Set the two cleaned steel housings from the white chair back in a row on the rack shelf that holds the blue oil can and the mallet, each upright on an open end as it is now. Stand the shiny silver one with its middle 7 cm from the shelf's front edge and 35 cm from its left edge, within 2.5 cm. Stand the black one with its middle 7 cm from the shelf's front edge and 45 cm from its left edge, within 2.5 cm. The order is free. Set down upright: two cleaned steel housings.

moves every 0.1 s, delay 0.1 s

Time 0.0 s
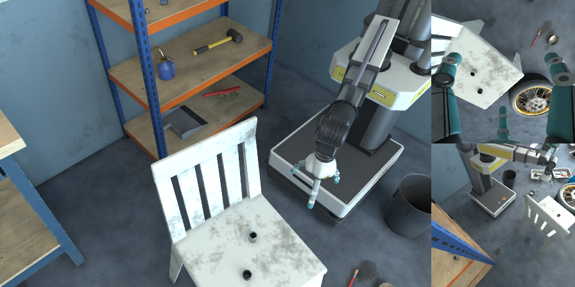C548 R579731410499600500568501426142t500418647i571541647m429541647e593669431

hold
R496500499499498500500t500504500i497498500m503498500
R490500497499495500500t500507500i494497500m506496500
R484500495498491501500t500510500i492495500m508495500
R481500493496488502500t500510500i491495500m509495500
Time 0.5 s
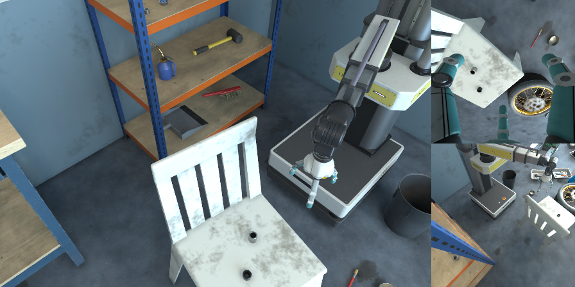C548 R576731409499600499571500430136t500424647i566538647m434538647e591669431

R481499493495485504500t500509500i491495500m509495500
R481499494494484506500t500507500i491495500m509495500
R482498495494483507500t500505500i491495500m509495500
R483497495493483507500t500505500i491495500m509495500
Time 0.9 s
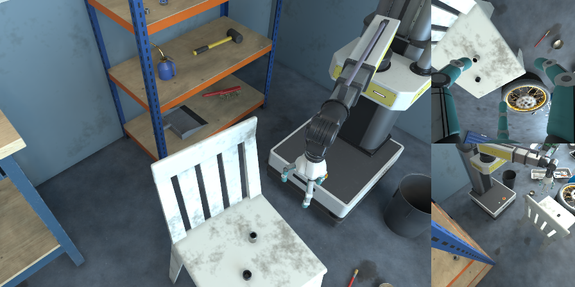C548 R569730406494599492584500446112t500435647i555532647m445532647e587669432

R484497495493483508500t500506500i491495500m509495500
R485496495493483509500t500507500i491495500m509495500
R485495496494484510500t500508500i490494500m510495500
R486495496494484510500t500508500i490494500m510494500
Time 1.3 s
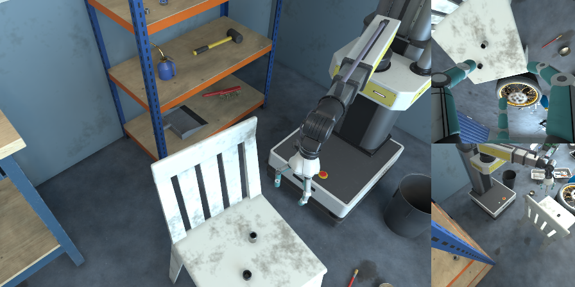C548 R562729404487597480594506467090t500443647i544526647m456525647e585669436

R486494496495484510500t500508500i490494500m510494500
R487493496496484511500t500508500i490494500m510494500
R487492496496485512500t500508500i495497500m505497500
R487492496497486513500t500509500i495497500m505497500
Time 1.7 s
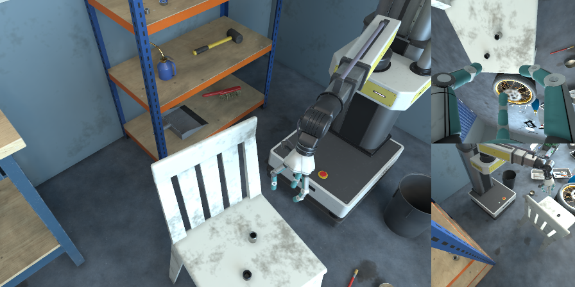C548 R556726402478593471597519488066t500453647i533519647m467519647e585669440

R487492496498486514500t500510499
R487491495500487515500t500502499i497498499m503498499
R487491496500487515500t500509498i487493496m513493496
R486490495501487515500t500502501i500500499m500500499
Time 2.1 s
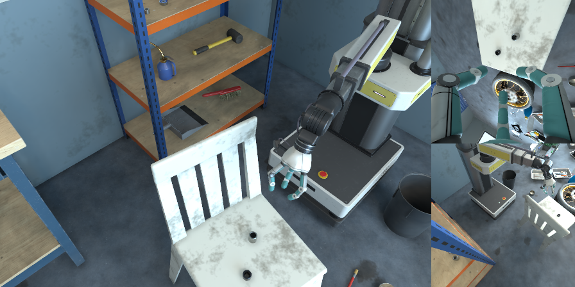C548 R551723400467587464593537506054t500461646i529516647m471516647e586669442

R486490496502488515500t500504501i503502501m497502501
R485489495504488515500
R484490494505489515500
R483491494505489515500
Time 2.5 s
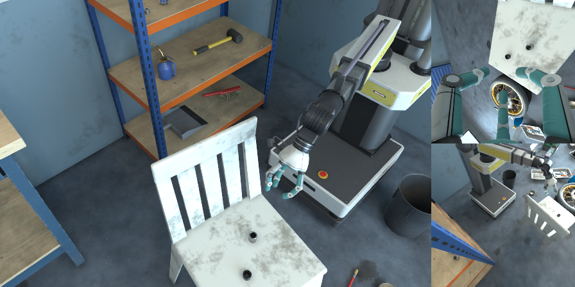C548 R543718398455580460579557525052t500466647i529517647m471517647e586669442

R483492494505490514500
R484493494506491512500
R485495494506494509500
R487497495505496507500
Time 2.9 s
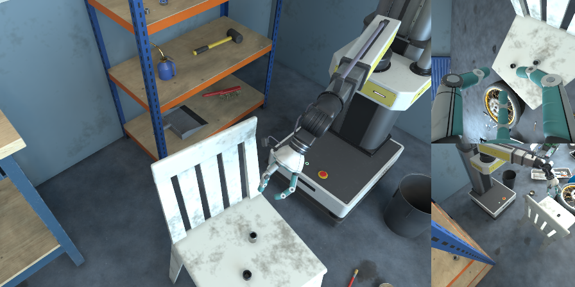C548 R538716396448575460565566538052t500466647i529517647m471517647e585669441

R491498497503497504500
hold
hold
R500500500
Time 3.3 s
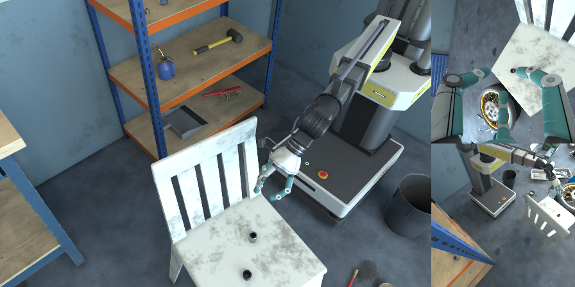C548 R534715395445574461561567543052t500466647i529517647m471517647e583669438

R500501500
R500505500e500504499
R500510500e500510499
R500515500e500515499
R500520500e500519499
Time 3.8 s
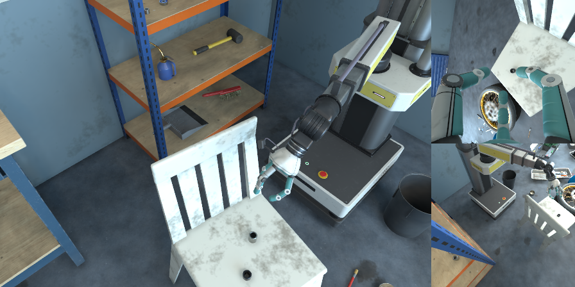C548 R534717395445574461561567542052t500466647i529517647m471517647e583671438

R500524500e499523499
R500529500e498524498
R500531500e497524497
R500530500e498524497
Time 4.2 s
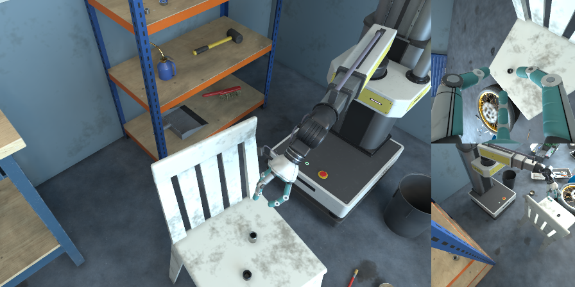C548 R535726395446575461561567543052t500466647i529517647m471517647e583680438

R500529500e499524498
R500528500e500524499
R500527500499500502500e500524499
R500527500e500524500
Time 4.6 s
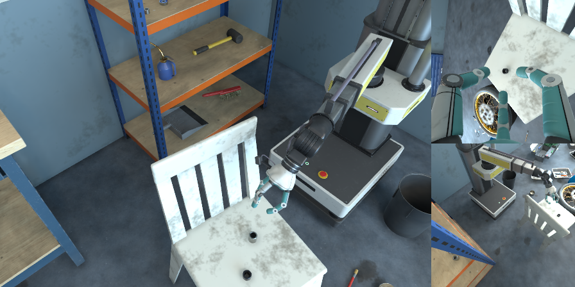C548 R535736395447576462562566543052t500466647i529517647m471517647e583690438

R500527500e500524500
R500529500e499524499
R500529501e499524499
R500528500e499524499
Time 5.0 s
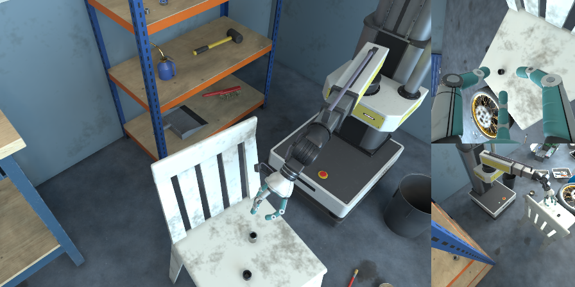C548 R535746395446575462562566543052t500466647i529517647m471517647e583700438

R500527500e500524500
R500527500e500524500
R500528500e499524500
R500528500e499524499
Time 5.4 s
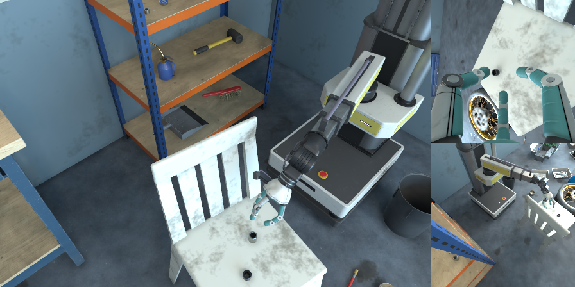C548 R535758395446575462562566543052t500466647i529517647m471517647e583712438

R500528500e499524499
R500527500e500524500
R500528500e499524499
R500528500e499524499
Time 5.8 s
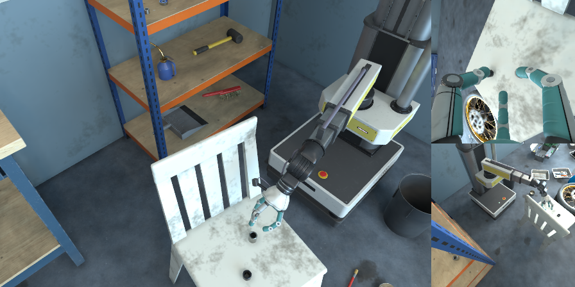C548 R535766395446575462562566543052t500466647i529517647m471517647e583720438

R500526500e500524500
R500522500e502524502
R500516500e502519502
R500510500e501511501
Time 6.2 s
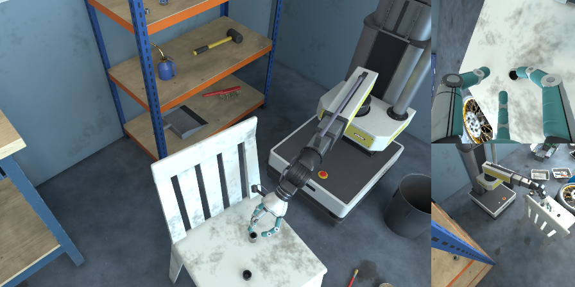C548 R535777395445574462561567543052t500466647i529517647m471517647e583732438

hold
hold
hold
hold
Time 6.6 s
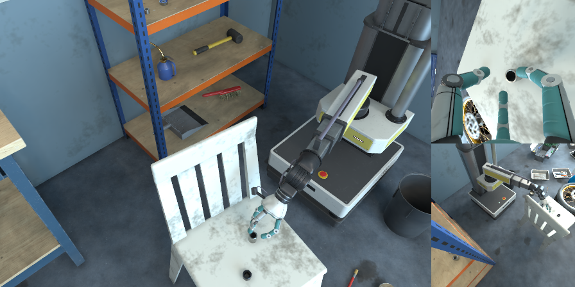C548 R534778395445574461561567543052t500466647i529517647m471517647e583733438

R497503499502500498500
R495508498504501495500
R494513498506501492500
R496515498507500489500
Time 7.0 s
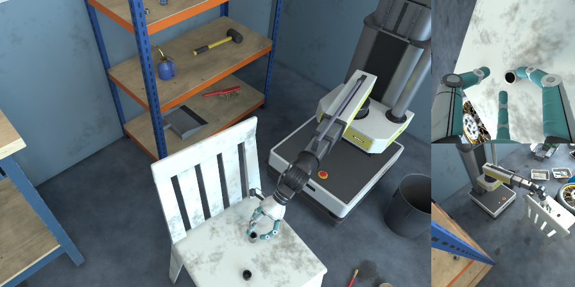C548 R533781394449579465565561545052t500466647i529517647m471517647e580733435

R498516498508499488500
R499514498508500489500
R499512498508500490500
R499510499507500491500t500503500i498499500m502499500
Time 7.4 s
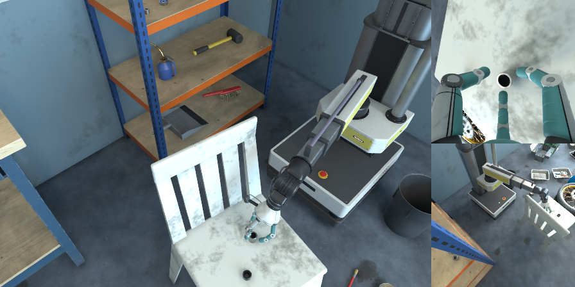C548 R533787394462589474573546551052t500466647i529517647m471517647e572733429

R499508499505500492500t500506500i495497500m505497500
R499505500504500494500
R499504499503500495500t500506500i495497500m505497500
R499503499503500496500t500506500i495497500m505497500
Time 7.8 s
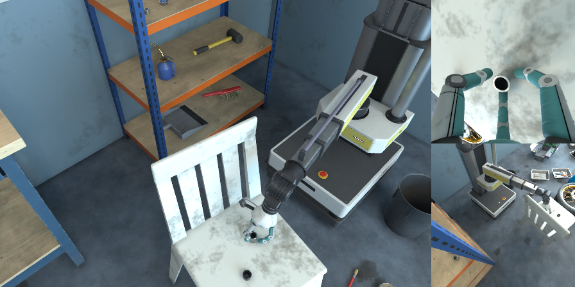C548 R533790394470593480577536553040t500472647i525514647m475514647e567733425

Rt500506500i495497500m505497500
R500500500t500506500i495497500m505497500
Rt500506500i495497500m505497500
Rt500503500i495497500m505497500
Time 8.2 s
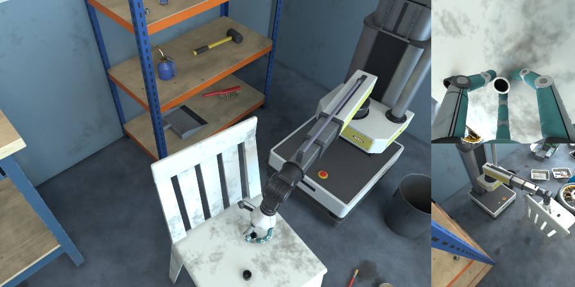C548 R532791393472594481577534554029t500479647i520512647m480512647e566733424

Rt500504498i494497497m505497497
Rt500510495i487493493m512493493
Rt500516492i481489489m519489489
Ri481489489m520489489
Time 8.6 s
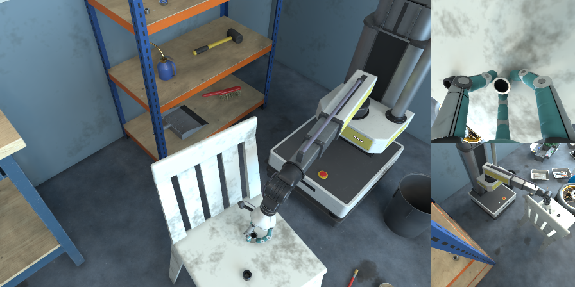C548 R532791393472594481577534554025t500481646i518511647m481510646e566733424

hold
Rm520490489
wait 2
R500497500
R500492500e500492501
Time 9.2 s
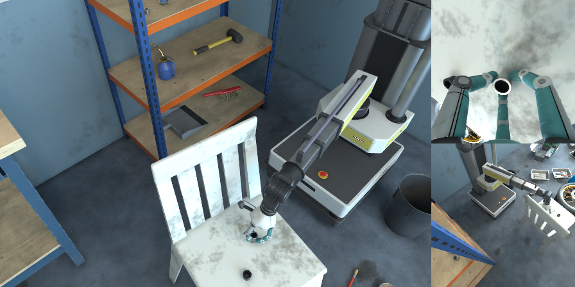C548 R532791393472594481577534554025t500481646i518511646m481510646e566733424

R500484500e500484501
R500477501e501479502
R500470501e503476503
R500469500e504476503
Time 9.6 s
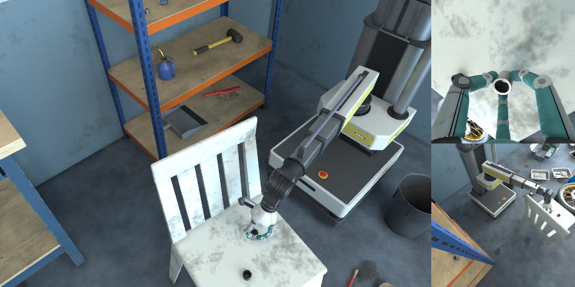C548 R532783394472594481577534554025t500481646i518511646m481510646e566725425

R500470500e502476501
R500470500e502476501
R500470500e501476501
R500471500e501476500
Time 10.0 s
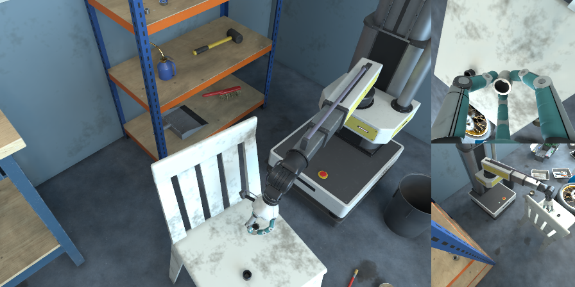C548 R532772394471594480577535553025t500481646i518511646m481510646e566715425

R500473500e499476500
R500478500t500513494m521491489e498478498
hold
R500496500
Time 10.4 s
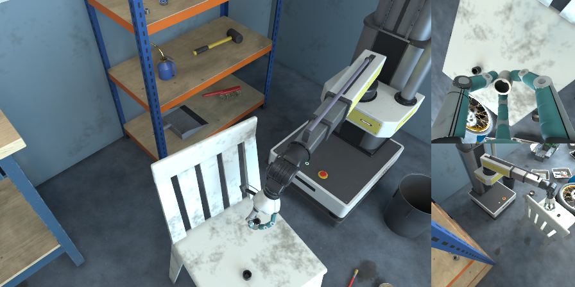C548 R532764394472594481577534554025t500481646i518511646m481511646e566707425

hold
hold
R508500506
R517499513499499501500
R528498522498498502500
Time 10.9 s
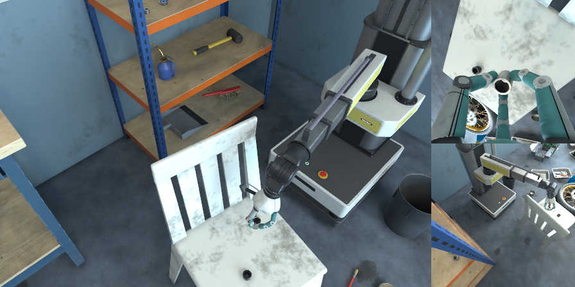C548 R534764395472594481577534554025t500481646i518510646m482511646e569706427

R534498529498498503500
R538497536497499503500
R540497541497500503500
R539497545498500502500
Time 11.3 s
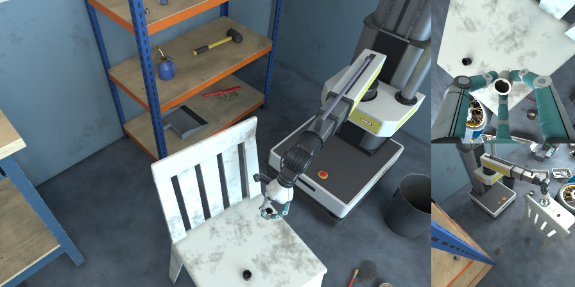C548 R548763407469592477575539554025t500481646i518510646m482511646e585707443

R536499547i480490489
R531502550502501498500
R526504551504502495500
R520507550506504491500
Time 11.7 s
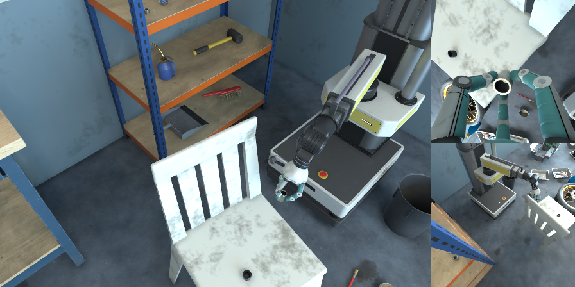C548 R562763426469592478575538554025t500481646i518511646m481511646e597706462

R513508549508505489500
R505509550509506486500
R498508552509508485500
R489505553508511487500
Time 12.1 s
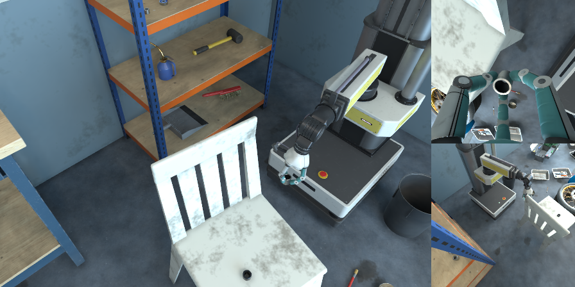C548 R567766444480597487582523552025t500481646i518511646m481511646e596706470

R481503553506512490500
R472501551503513495500
R467500549501514499500
R463499546500515502500
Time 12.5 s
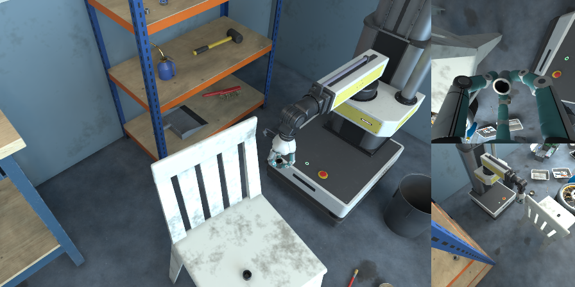C548 R559768468494600497593507536025t500481646i518511646m481511646e582706486

R461499544500515505500
R460499543499514507500
R460498542499513509500
R459497542499513510500
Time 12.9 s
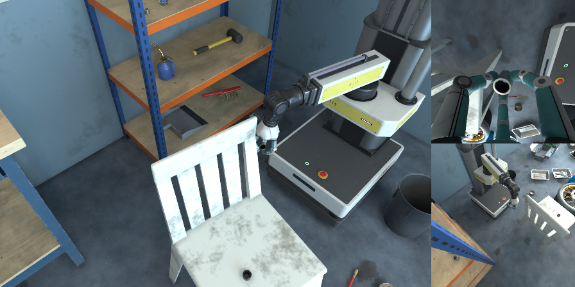C548 R543767486487599497598513517025t500481646i518511646m481511646e573706500

R460496542500513511500
R461495544500512512500
R463494544501512512500
R463494545501512510500
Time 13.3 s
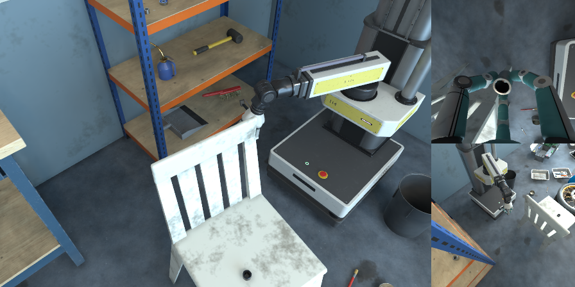C548 R529766501474597499597526502025t500481646i518511646m481511646e569706509

R464494545501511508500
R465495547501511506500
R467496548501511505500i480491489m521492488
R468496549501510504500
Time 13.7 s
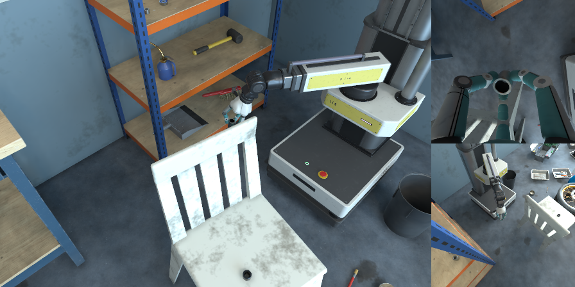C548 R513763522463593505592538485025t500482646i518511646m481511646e559706524

R469496549501510504500
R471496550502510504500
R472497552502510503500
R474497553501510503500
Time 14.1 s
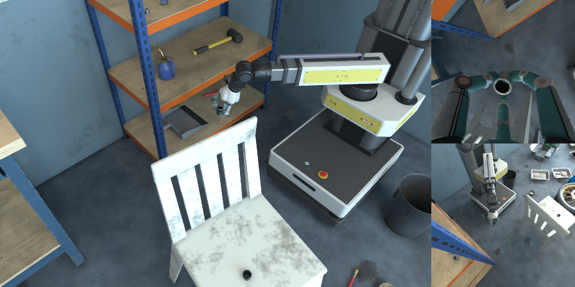C548 R501762543459591512587542474025t500482646i518511646m482511646e549706537

R475497553501510503500
R477496553502509504500
R478495554503509505500
R481494555503509505500
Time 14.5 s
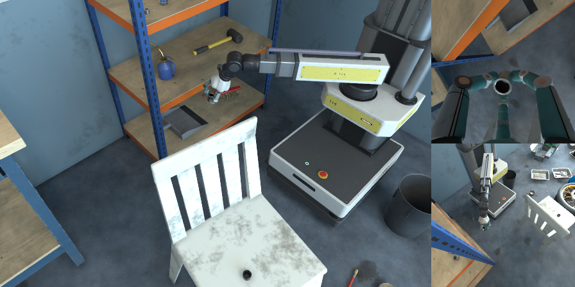C548 R492761562458589518581546464025t500482646i518511646m482511646e543706548

R482493555504509506500
R484493556504509506500
R485493556504508505500
R487495556503508504500t500511495m521492490
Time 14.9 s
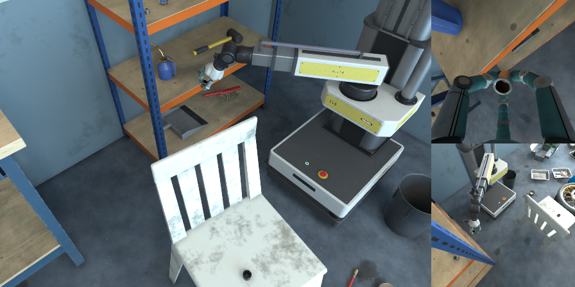C548 R484758587454584528572554456025t500482646i518511646m482511646e536706566

R488495554502508504500
R490496548502507503500
R491497541502505502500
R493499531501504501500i479490489m522491489
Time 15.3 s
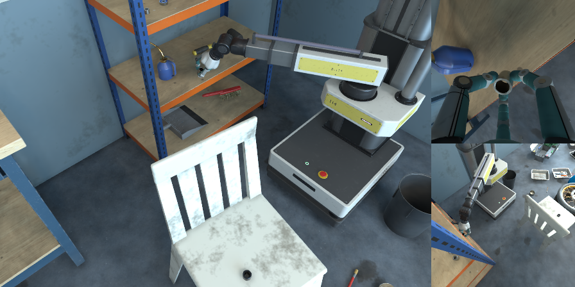C548 R480756606453581534565558451025t500482646i518511646m482511646e532706577

R495500522501503500500
R498500512
hold
hold
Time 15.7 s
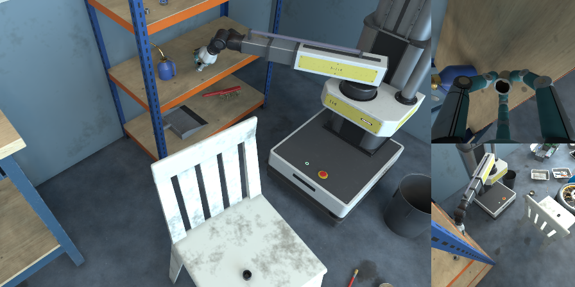C548 R478756616455581537563559449025t500482646i518511646m482511646e529706584

hold
R498504500498500498500
R497509500495500495500
R496513501492501491500
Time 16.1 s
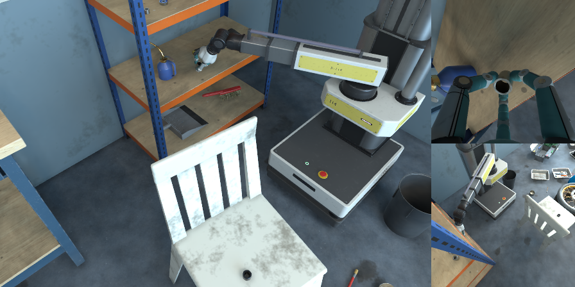C548 R477757616456582536564557448025t500482646i518511646m482511646e528706584

R496514501491501489500
R496514502490500488500
R496513502490500488500
R497511502491500489500
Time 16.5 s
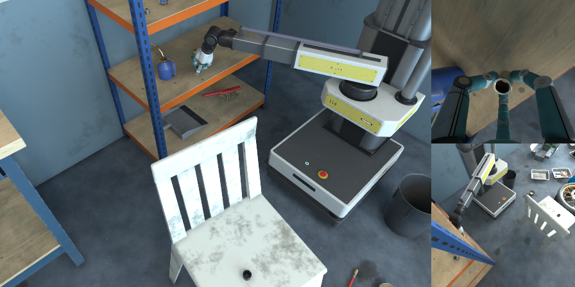C548 R476763617469592525571540442025t500482646i518511646m482511646e519706590

R497508501492500490500
R499506500493500491500
R499505501494500492500
R499504501495500494500
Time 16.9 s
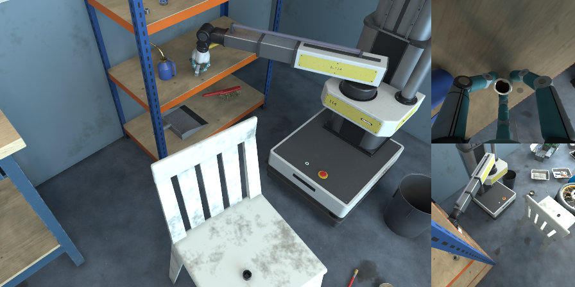C548 R476766617483598514575522438025t500482646i518511646m482511646e509706598

R499503501496500495500
R500501500497500496500
R500501500498500497500
hold
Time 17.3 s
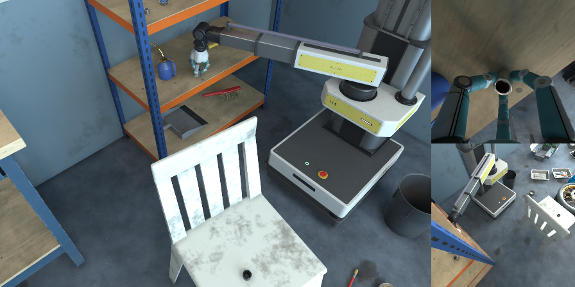C548 R476767617489599509576514437024t500482646i518511646m482511646e505706600

Ri479491489
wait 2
Rt500505498i489495495m511496495
Rt500499500i500499500m501500500
Ri501500500m499500500
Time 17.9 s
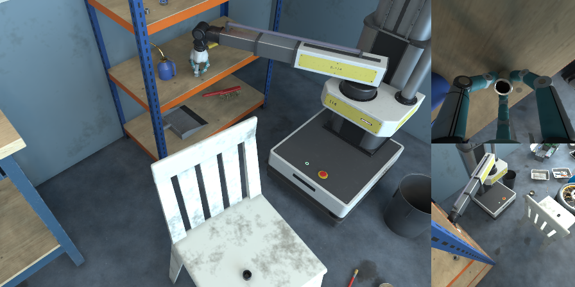C548 R476767617489599509576514437025t500482646i518511646m482511646e505706600

Rt500499500
Ri500500499m500500499
Rt500499500i500501500m500501500
Rt500495500i504503500m496503500
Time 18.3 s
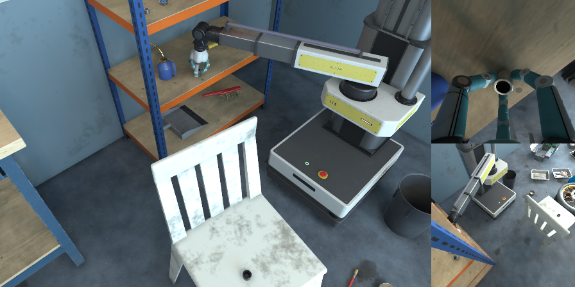C548 R476767617489599509576514437029t500480646i520512647m480512646e505706600

Rt500490500i508505500m492505500
Rt500488501i509505500m491505500
Ri506503500m494503500
Rt500495500i503501500m497501500
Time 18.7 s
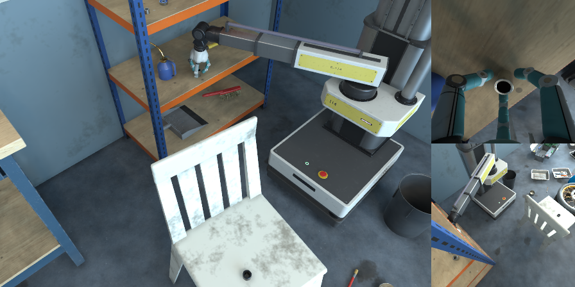C548 R476767617489599509576514437045t500471646i527516647m473516646e505706600

Rt500498500
R500499500501500502500
R500498500503500505500
R501496499506500508500
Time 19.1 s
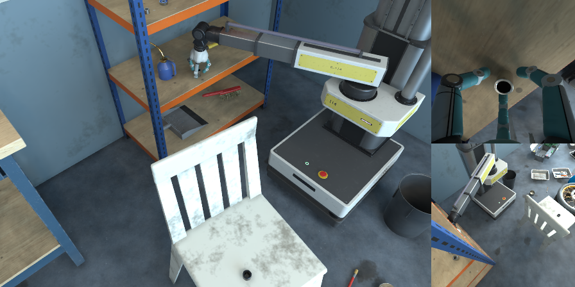C548 R476767617488599510576516437052t500466647i529517647m471517647e507706600

R501494499508500510500
R502491498510500512500
R502487496511500515500
R503485492512499515500
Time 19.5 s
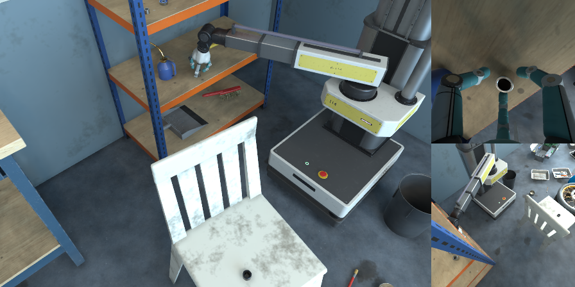C548 R475765617476595519573531440052t500466647i529517647m471517647e513706595

R504485488511498513500
R506487481508498510500
R508489471506497508500
R510493460503495505500
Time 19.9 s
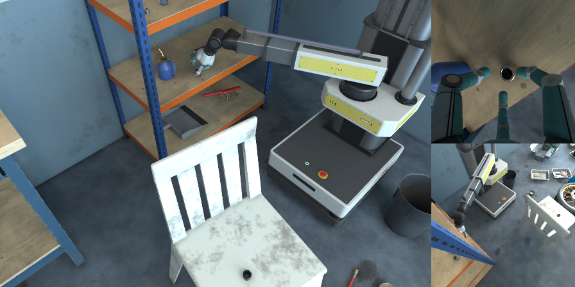C548 R477759612459586532567552447052t500466647i529517647m471517647e525706584

R513499451500493501500
R515503446498492497500
R516506444497492495500
R517507444497492495500
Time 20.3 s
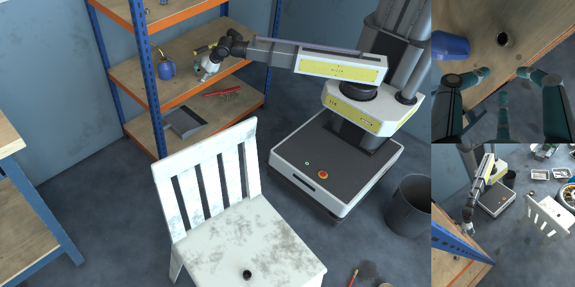C548 R481758594454584529570555454052t500466647i529517647m471517647e533706569

R518507445497492495500
R520506445497492495500
R522504446497491495500
R523503446498491496500
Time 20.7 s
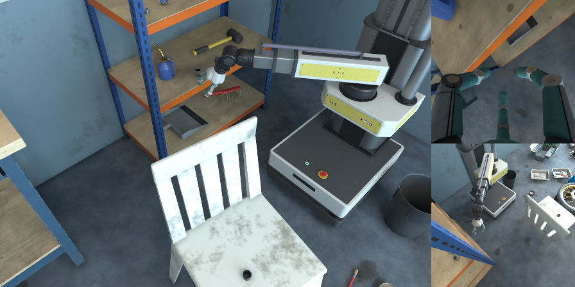C548 R488761571457588522578548460052t500466647i529517647m471517647e539707554

R524503447498491497500
R526503447499491498500
R528503449499490497500
R529503449499490497500
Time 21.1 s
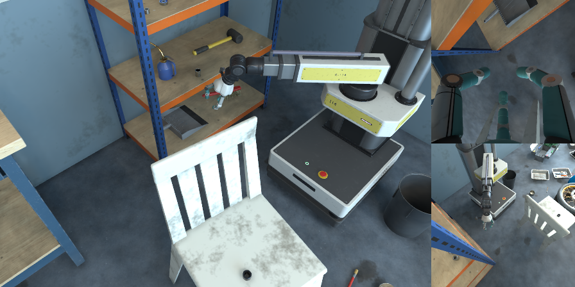C548 R498762550459590515584544469052t500466647i529517647m471517647e548706539

R530503450498490496500
R532504451498490496500
R533504452498489495500
R534504453499489494500
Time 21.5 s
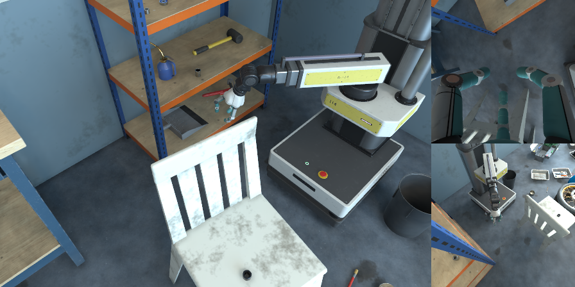C548 R510763529462592508590539481052t500466647i529517647m471517647e559706526

R535505454499489493500
R536506455499489491500
R537506456499489489500
R537506456499488488500
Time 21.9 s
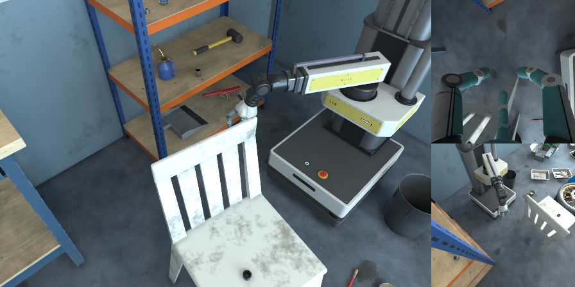C548 R524765510470595502595530494052t500466647i529517647m471517647e567706515

R538505457500487488500
R539504457500487488500
R540503458501487489500
R540502458501487491500
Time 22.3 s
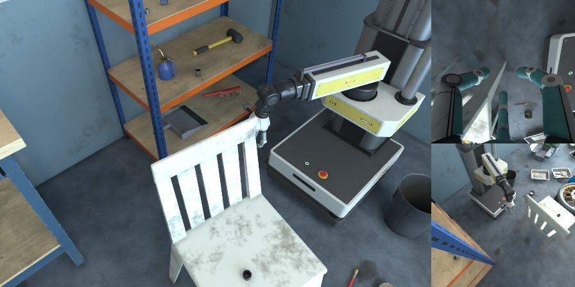C548 R540767492485599498598515511052t500466647i529517647m471517647e572706503

R540501457501486493500
R538500456501486495500
R536500454500485497500
R533500452499485500500
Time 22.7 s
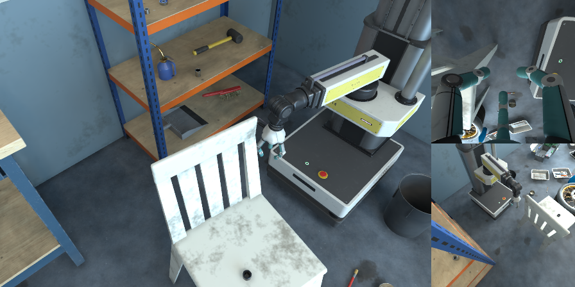C548 R558768473496600499595504532052t500466647i529517647m471517647e583706485

R529499449498486503500
R523498447496487507500
R517497446493488511500
R510495446490490513500
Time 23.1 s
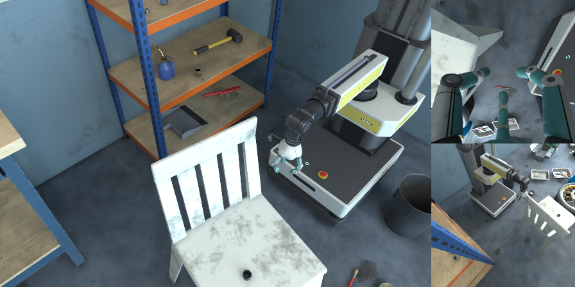C548 R568768454492600496587509548052t500466647i529517647m471517647e591706474

R504492447489492515500
R498491447490493514500
R493492446491494511500
R488493445493495507500
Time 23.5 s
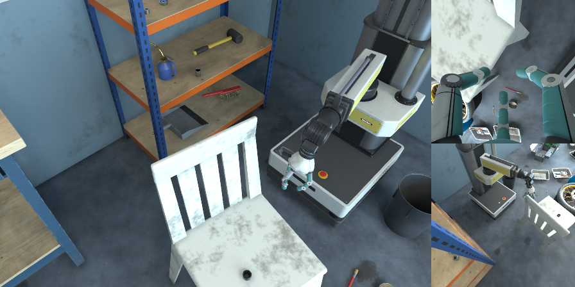C548 R569765432474595482577532556052t500466647i529517647m470517647e601706464

R484494445494496506500
R480493445495497505500
R477494446495497505500
R474493448496498505500
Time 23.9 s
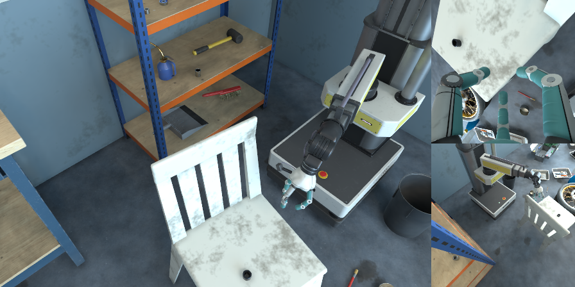C548 R563762410467590472570543557052t500466647i529517647m470517647e598707448

R471494450496499505500
R469494451496500505500
R466495452496500504500
R464496454
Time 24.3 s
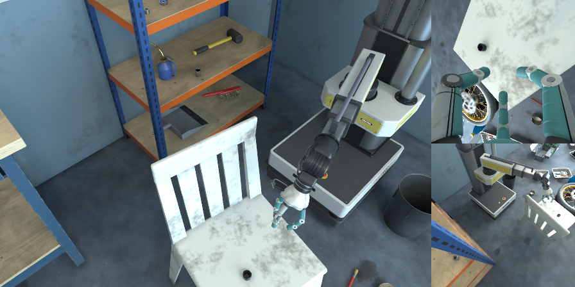C548 R550759387461586466565552555052t500466647i529517647m470517647e586707426

R462497456498501502500
R463498460
R465499465499501501500
R471499473
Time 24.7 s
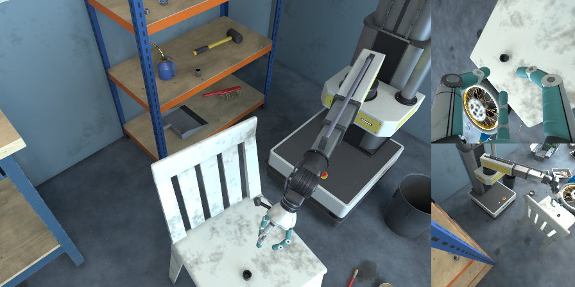C548 R535758370459584465565554554052t500466647i529517647m470517647e573707410

R478499480500501500500
R486499488
hold
hold
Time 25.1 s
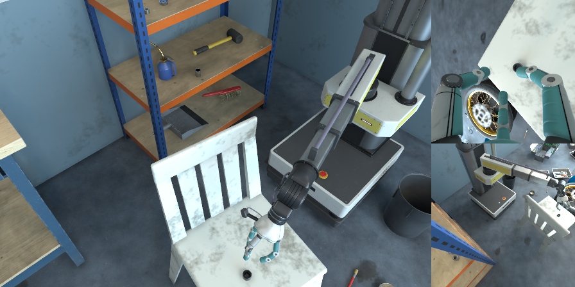C548 R527758363458584465565554553052t500466647i529517647m470517647e567707404

hold
R500501500
R500507500e500507500
R500515500e501515500
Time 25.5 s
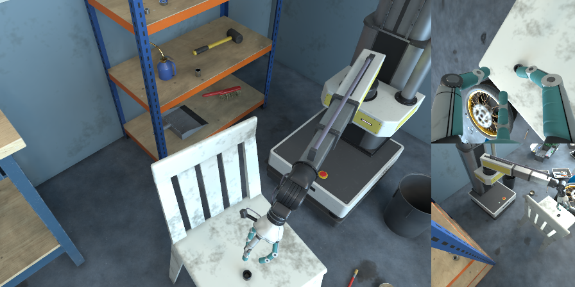C548 R527758362458584465565554553052t500466647i529517647m471517647e567707404

R500524500e500521499
R500529500e498524498
R500531500e498524497
R500529500e499524499
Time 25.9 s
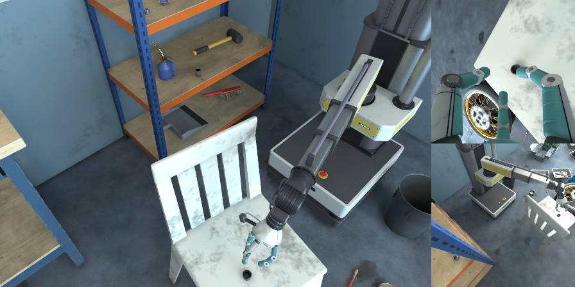C548 R527766362459585466566553553052t500466647i529517647m470517647e567714404

R500528500e500524499
R500528500e500524500
R500527500e500524500
R500524500e502524501
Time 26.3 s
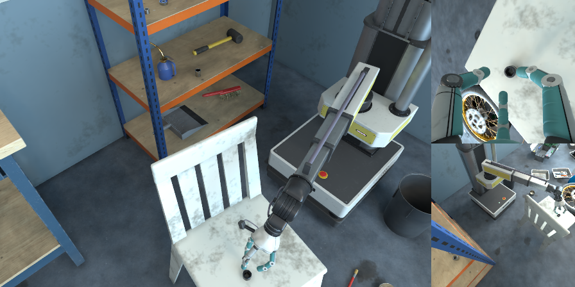C548 R527776362459585466566553554052t500466647i529517647m470517647e566724404

R500517500e503520502
Re502510501
hold
hold
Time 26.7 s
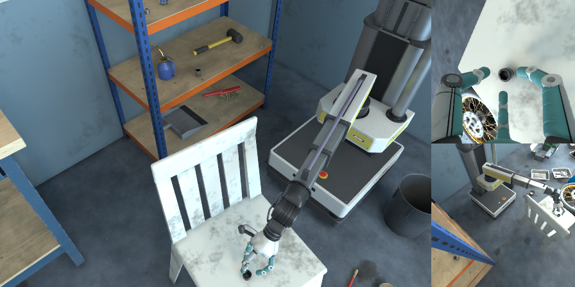C548 R527783362458584465565554553052t500466647i529517647m471517647e567732404

hold
hold
R498503497502501498500
R496507494504501496500
R494510492506500493500
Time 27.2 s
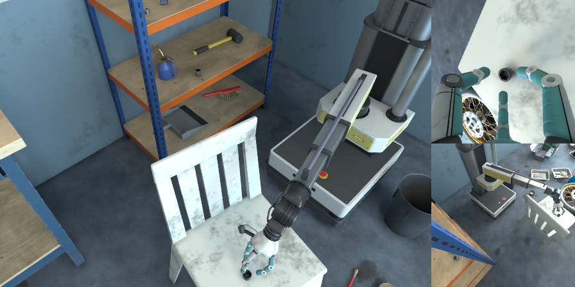C548 R526784362459585467566552553052t500466647i529517647m470517647e565732402

R495511494507500491500
R497510495508500491500
R498509497508500491500
R498507498507500492500
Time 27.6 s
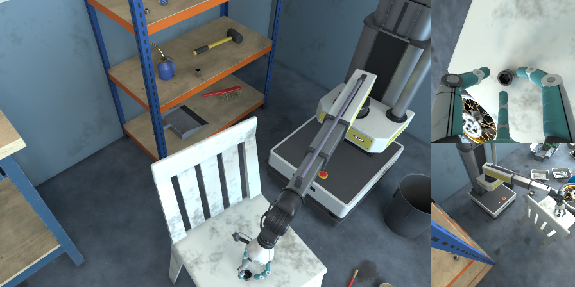C548 R525788360468591474571541557052t500466647i529517647m471517647e560732396

R498506499506500493500t500502500i498499500m501499500
R499504499505500494500t500505500i495497500m504497500
R499504499504500495500
R499503499503500496500t500505500i495497500m504498500
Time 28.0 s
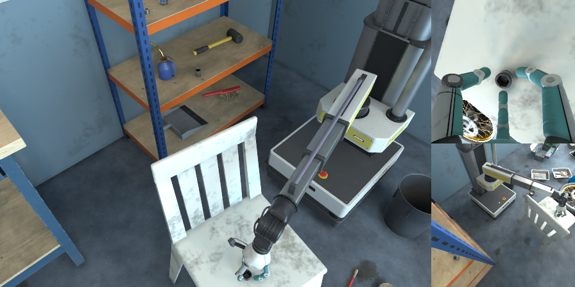C548 R525791359478596483575528560046t500469647i527516647m472516647e553732389

R500502499502500497500t500505500i495497500m504498500
Rt500505500i495497500m504498500
Rt500505500i495497500m504498500
Rt500505500i495497500m504498500
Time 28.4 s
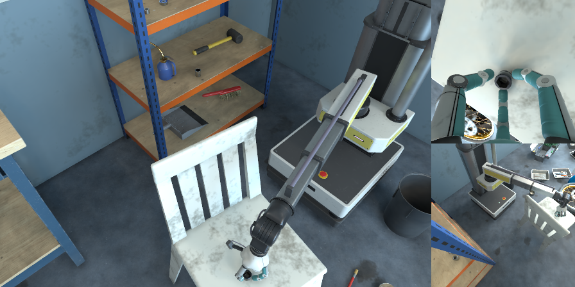C548 R525791359482597485576524561034t500476646i521512647m477513647e551732388

Rt500505500i495497500m504498500
Rt500505500i495497500m504498500
Rt500503498i495497497m504497498
Rt500509495i488493493m511493494
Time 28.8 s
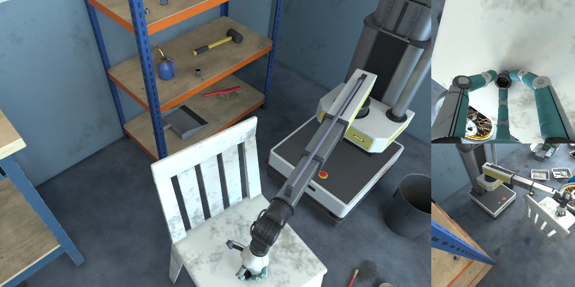C548 R525791359482597485576524561027t500479647i518511648m479512647e551732388

Rt500514493i482489489m518490490
Rt500515493i481489489m519490490
Ri482489490
hold
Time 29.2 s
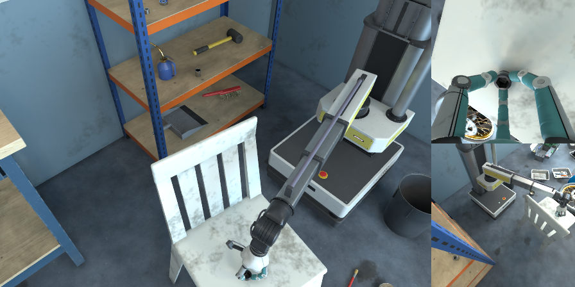C548 R525791359482597485576524561025t500480646i516510646m481511646e551732388

hold
R500498500m517489491
R500492500e499493500
R500484500e499484500
R500476500e500479501
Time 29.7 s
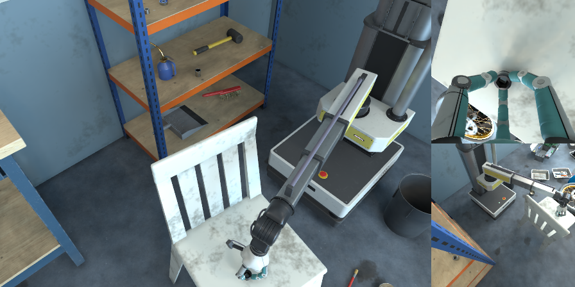C548 R525790359481597485576524561025t500480646i516510646m481511646e551731388

R500470500e501476502
R500469500e502476502
R500469500e501476501
R500470500e500476501
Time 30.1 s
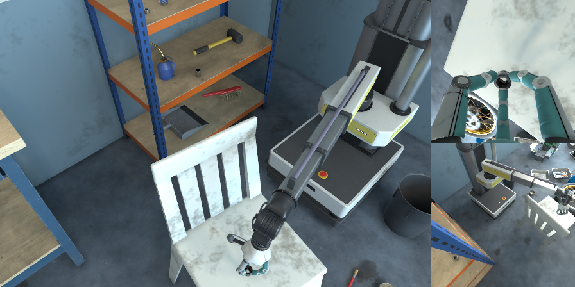C548 R525780359481597485575525561025t500480646i516510646m481511646e552721389

R500470500i483488490e500476500
R500473500e499476499
R500478500e497478498
hold
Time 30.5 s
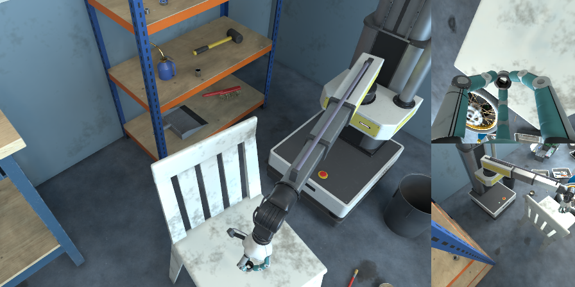C548 R525770359481597485576524561025t500480646i516510646m481511646e552711389

hold
R500501500
hold
hold
hold
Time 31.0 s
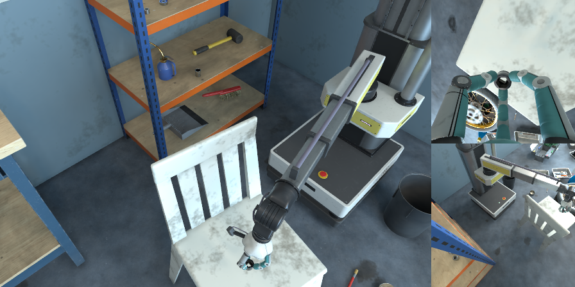C548 R525768359481597485576524561025t500480646i516510646m481511646e551708388

R507500507
R515499515499499501500
R525498525497499503500
R531496531496499505500
R536494539494499507500
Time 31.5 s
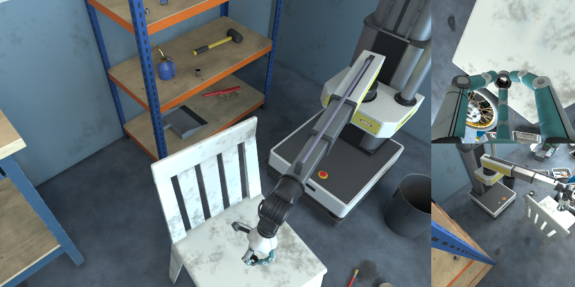C548 R531767366479596483574527561025t500480646i516510646m481511646e561708399

R537491543492499509500i484487490
R537491546492500510500
R536491546493500509500
R534493548495500506500
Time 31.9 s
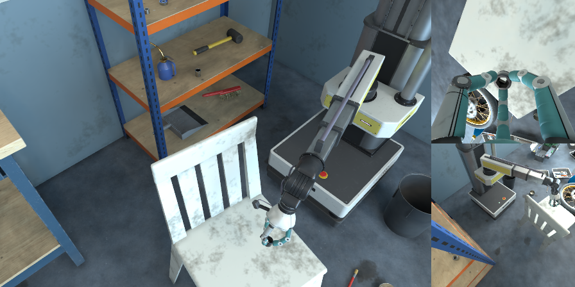C548 R544764380469592474570540559025t500480646i517510646m481511646e577708417

R532496550497500503500
R529500551500501499500
R527503551502501497500
R524505552504502496500
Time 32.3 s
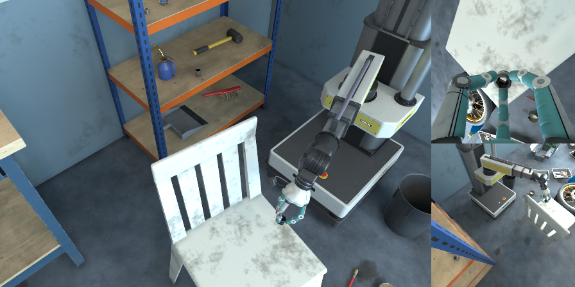C548 R557762400464588470568547556025t500480646i517510646m481511646e593708439

R521505553504502495500
R518506555505503494500
R514506555506504493500
R509508555508506490500
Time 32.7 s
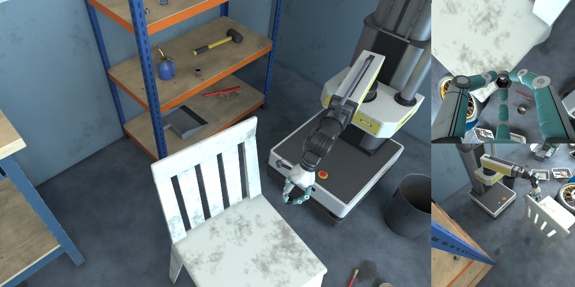C548 R566765421469592475573539557025t500480646i517510646m481511646e600708457

R504509554509507488500
R497509554509508486500
R491507554509510487500
R484504553507512489500
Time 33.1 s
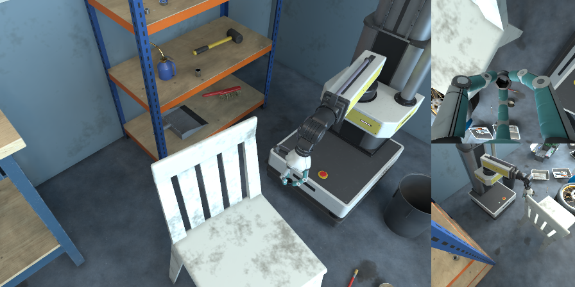C548 R568768446485598490584518552025t500480646i517509646m481511646e593708472

R478502552505513491500
R472501551503513495500
R467500548502514498500
R465500546501514501500
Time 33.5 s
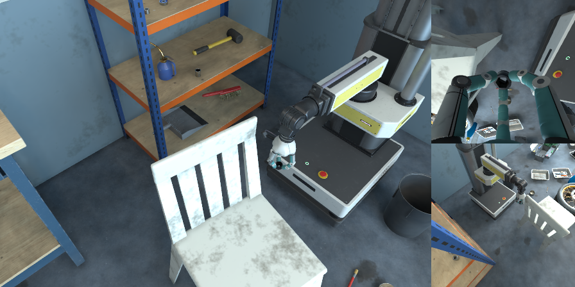C548 R561769465494600497592507539025t500480646i517509646m481511646e585708482

R462499545500514504500
R462499544499514506500
R462498544499514508500i483488490m516488491
R462497544499513509500
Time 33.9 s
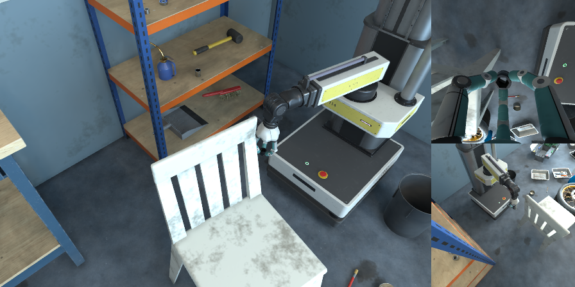C548 R546769484490600497597510520025t500480646i517509646m481511646e575708496

R463496544500513510500
R464496545500512510500
R465495545501512510500
R466495547501512510500
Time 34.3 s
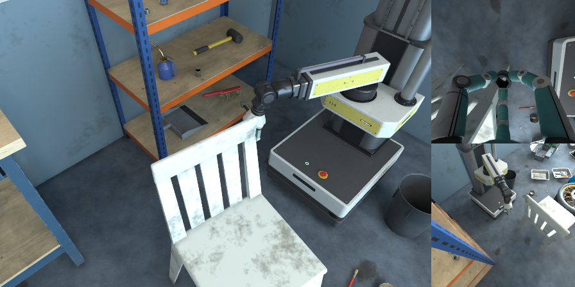C548 R531768502478597499597522502025t500480646i517510646m481511646e569708509

R468494547501512509500
R469495549501512508500
R470496549501511506500
R472496550501511505500
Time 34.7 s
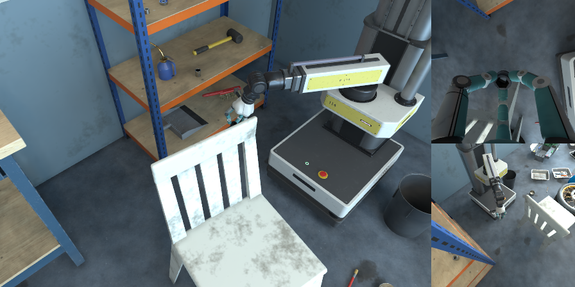C548 R516766524465594505592535485025t500480646i517510646m481511646e561708525

R474496551502511504500
R476497552502511504500
R476497553502510503500
R479497554501510503500
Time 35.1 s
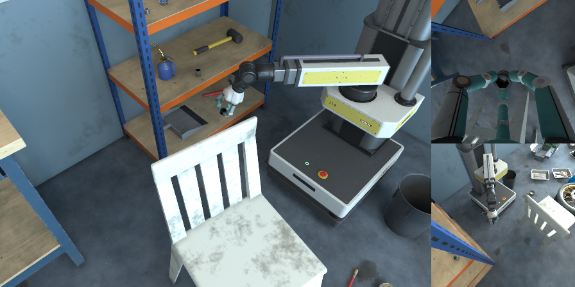C548 R506764545462592512587540472025t500480646i517510646m481511646e554708538

R481497554501510503500
R483497555501510502500
R484497556502510502500
R486497556502510502500
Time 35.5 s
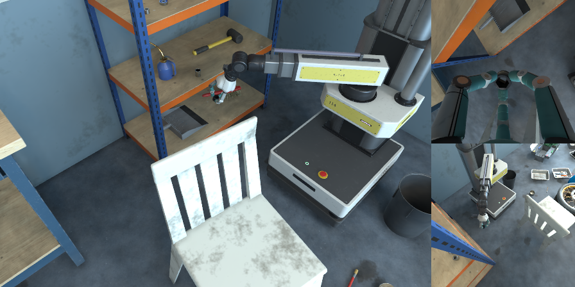C548 R498763567461590518581543461025t500480646i517510646m481511646e546708554

R489497556502510503500
R491497557502509503500
R493497558503509503500
R494497558503509503500
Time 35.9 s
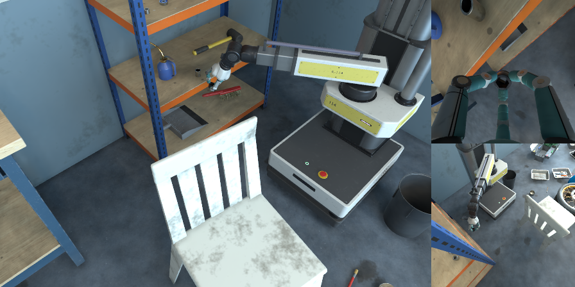C548 R495762587461589524575546452025t500480646i517510646m481511646e543708565

R496497557502509503500
R498497555502509502500
R500498553501508501500
R501499548501507500500
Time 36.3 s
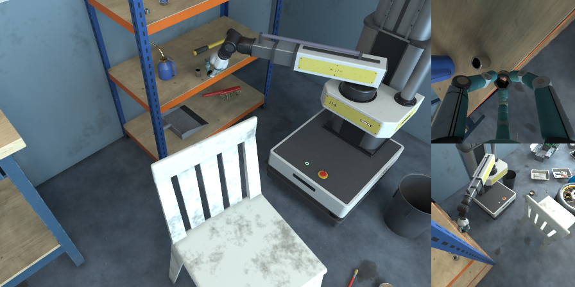C548 R493761610461587531567550445025t500480646i517510646m481511646e540708581

R502501544499506499500
R502504536497506496500
R502507531495505494500
R502509521493503492500
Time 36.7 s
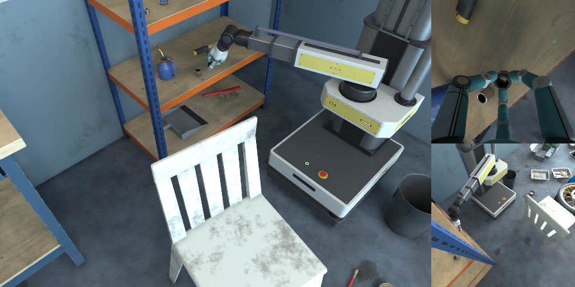C548 R494762628465588534562548438025t500480646i517510646m481511646e537708596

R501510514491502491500
R500509507491501492500
R500507504493500493500
R500505501494500494500
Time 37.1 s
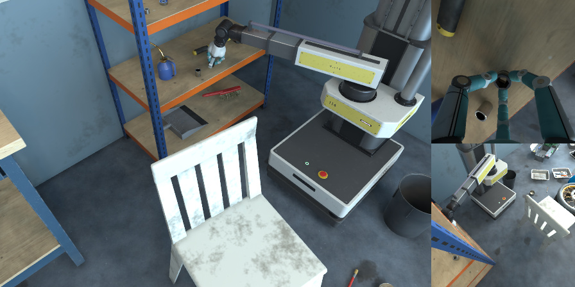C548 R495766635476594524565534432025t500480646i517510646m481511646e531708607

R500504501495500495500
R499503501496500496500
R500501500497500497500
R500501500
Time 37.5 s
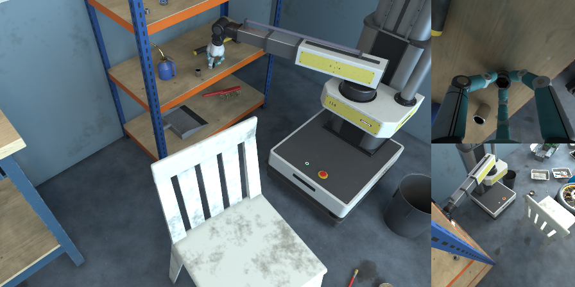C548 R495768635483597517567524430025t500480646i517510646m481511646e526708611

hold
hold
hold
Rt500511495i488490493m512491494
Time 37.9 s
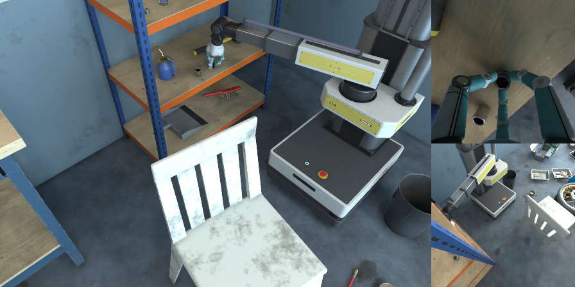C548 R495768635485598516567522429025t500480646i517510646m481511646e525708612

Rt500504498i496497498m504497498
Rt500499500i500501500m500501500
Ri500501500
Ri501500500m499500500
Rt500500499i501500500m499500500
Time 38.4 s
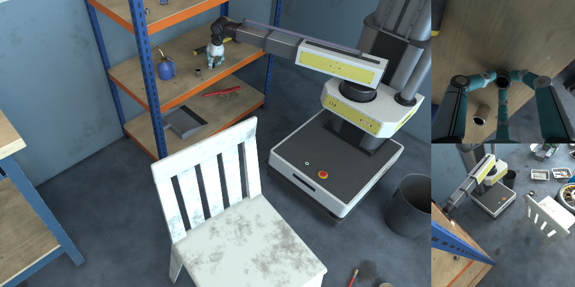C548 R495768635485598516567522429029t500478646i518511647m480512646e525708612

Rt500497500i502501500m498501500
Rt500493500i508504500m494504500
R500498500502500502500t500489500i510506500m491505500
R500497499505500504500t500488500i511507500m490506500
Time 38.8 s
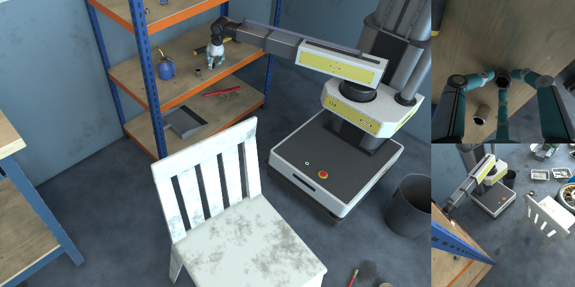C548 R495768635485597516567522429038t500473646i522513647m476514646e526708612

R501494498507500507500t500489500i511506500m490506500
R502492498509500509500t500489500i510506500m490506500
R505489497510500510500t500489500i510506500m489506500
R507488495511500510500t500489500i510506500m489506500
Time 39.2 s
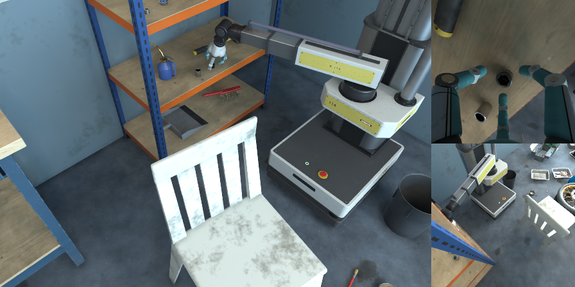C548 R495765635475593526564536432067t500458646i535520647m464521646e531708607

R513488492510500509500t500489500i511506500m489506500
R519490488508500507500t500489500i511506500m490506500
R528492483505500505500
R536494479504500504500m497502500
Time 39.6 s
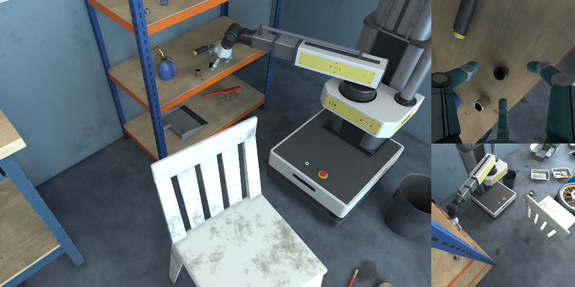C548 R502761630464585538559552438097t500443646i549528647m450528647e546708595

R542497475
R543499474
R539500476
R534500479
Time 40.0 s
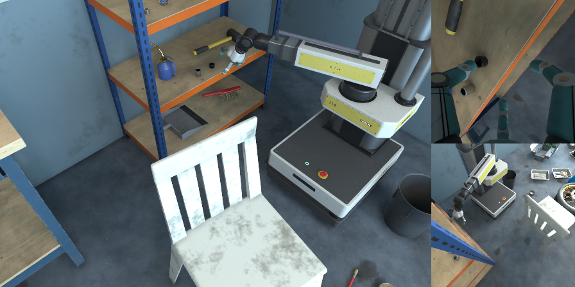C548 R519760621462584540558555439100t500442646i550529647m450529647e564708584

R525500484
R518500489
R509500494
R504500498
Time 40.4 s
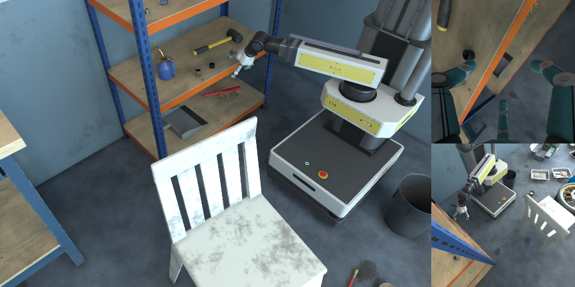C548 R527760615462584540558555439100t500442646i550529647m450529647e572708579

hold
hold
hold
hold
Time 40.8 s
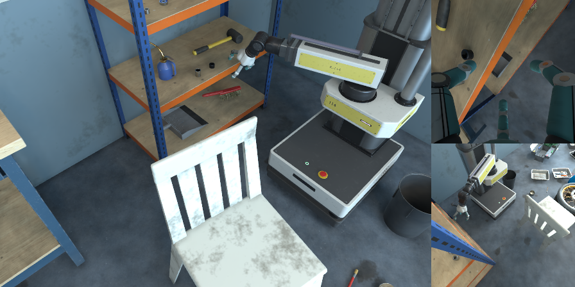C548 R527760616463584540558555439100t500442646i550529647m450529647e572708579

hold
hold
hold
hold
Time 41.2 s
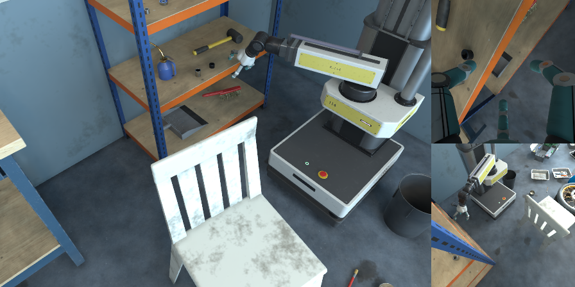C548 R527760616463584540558555439100t500442646i550529647m450529647e572708579

hold
hold
hold
hold
hold
hold
hold
hold
R500500500
hold
hold
R500500500500501500500
done
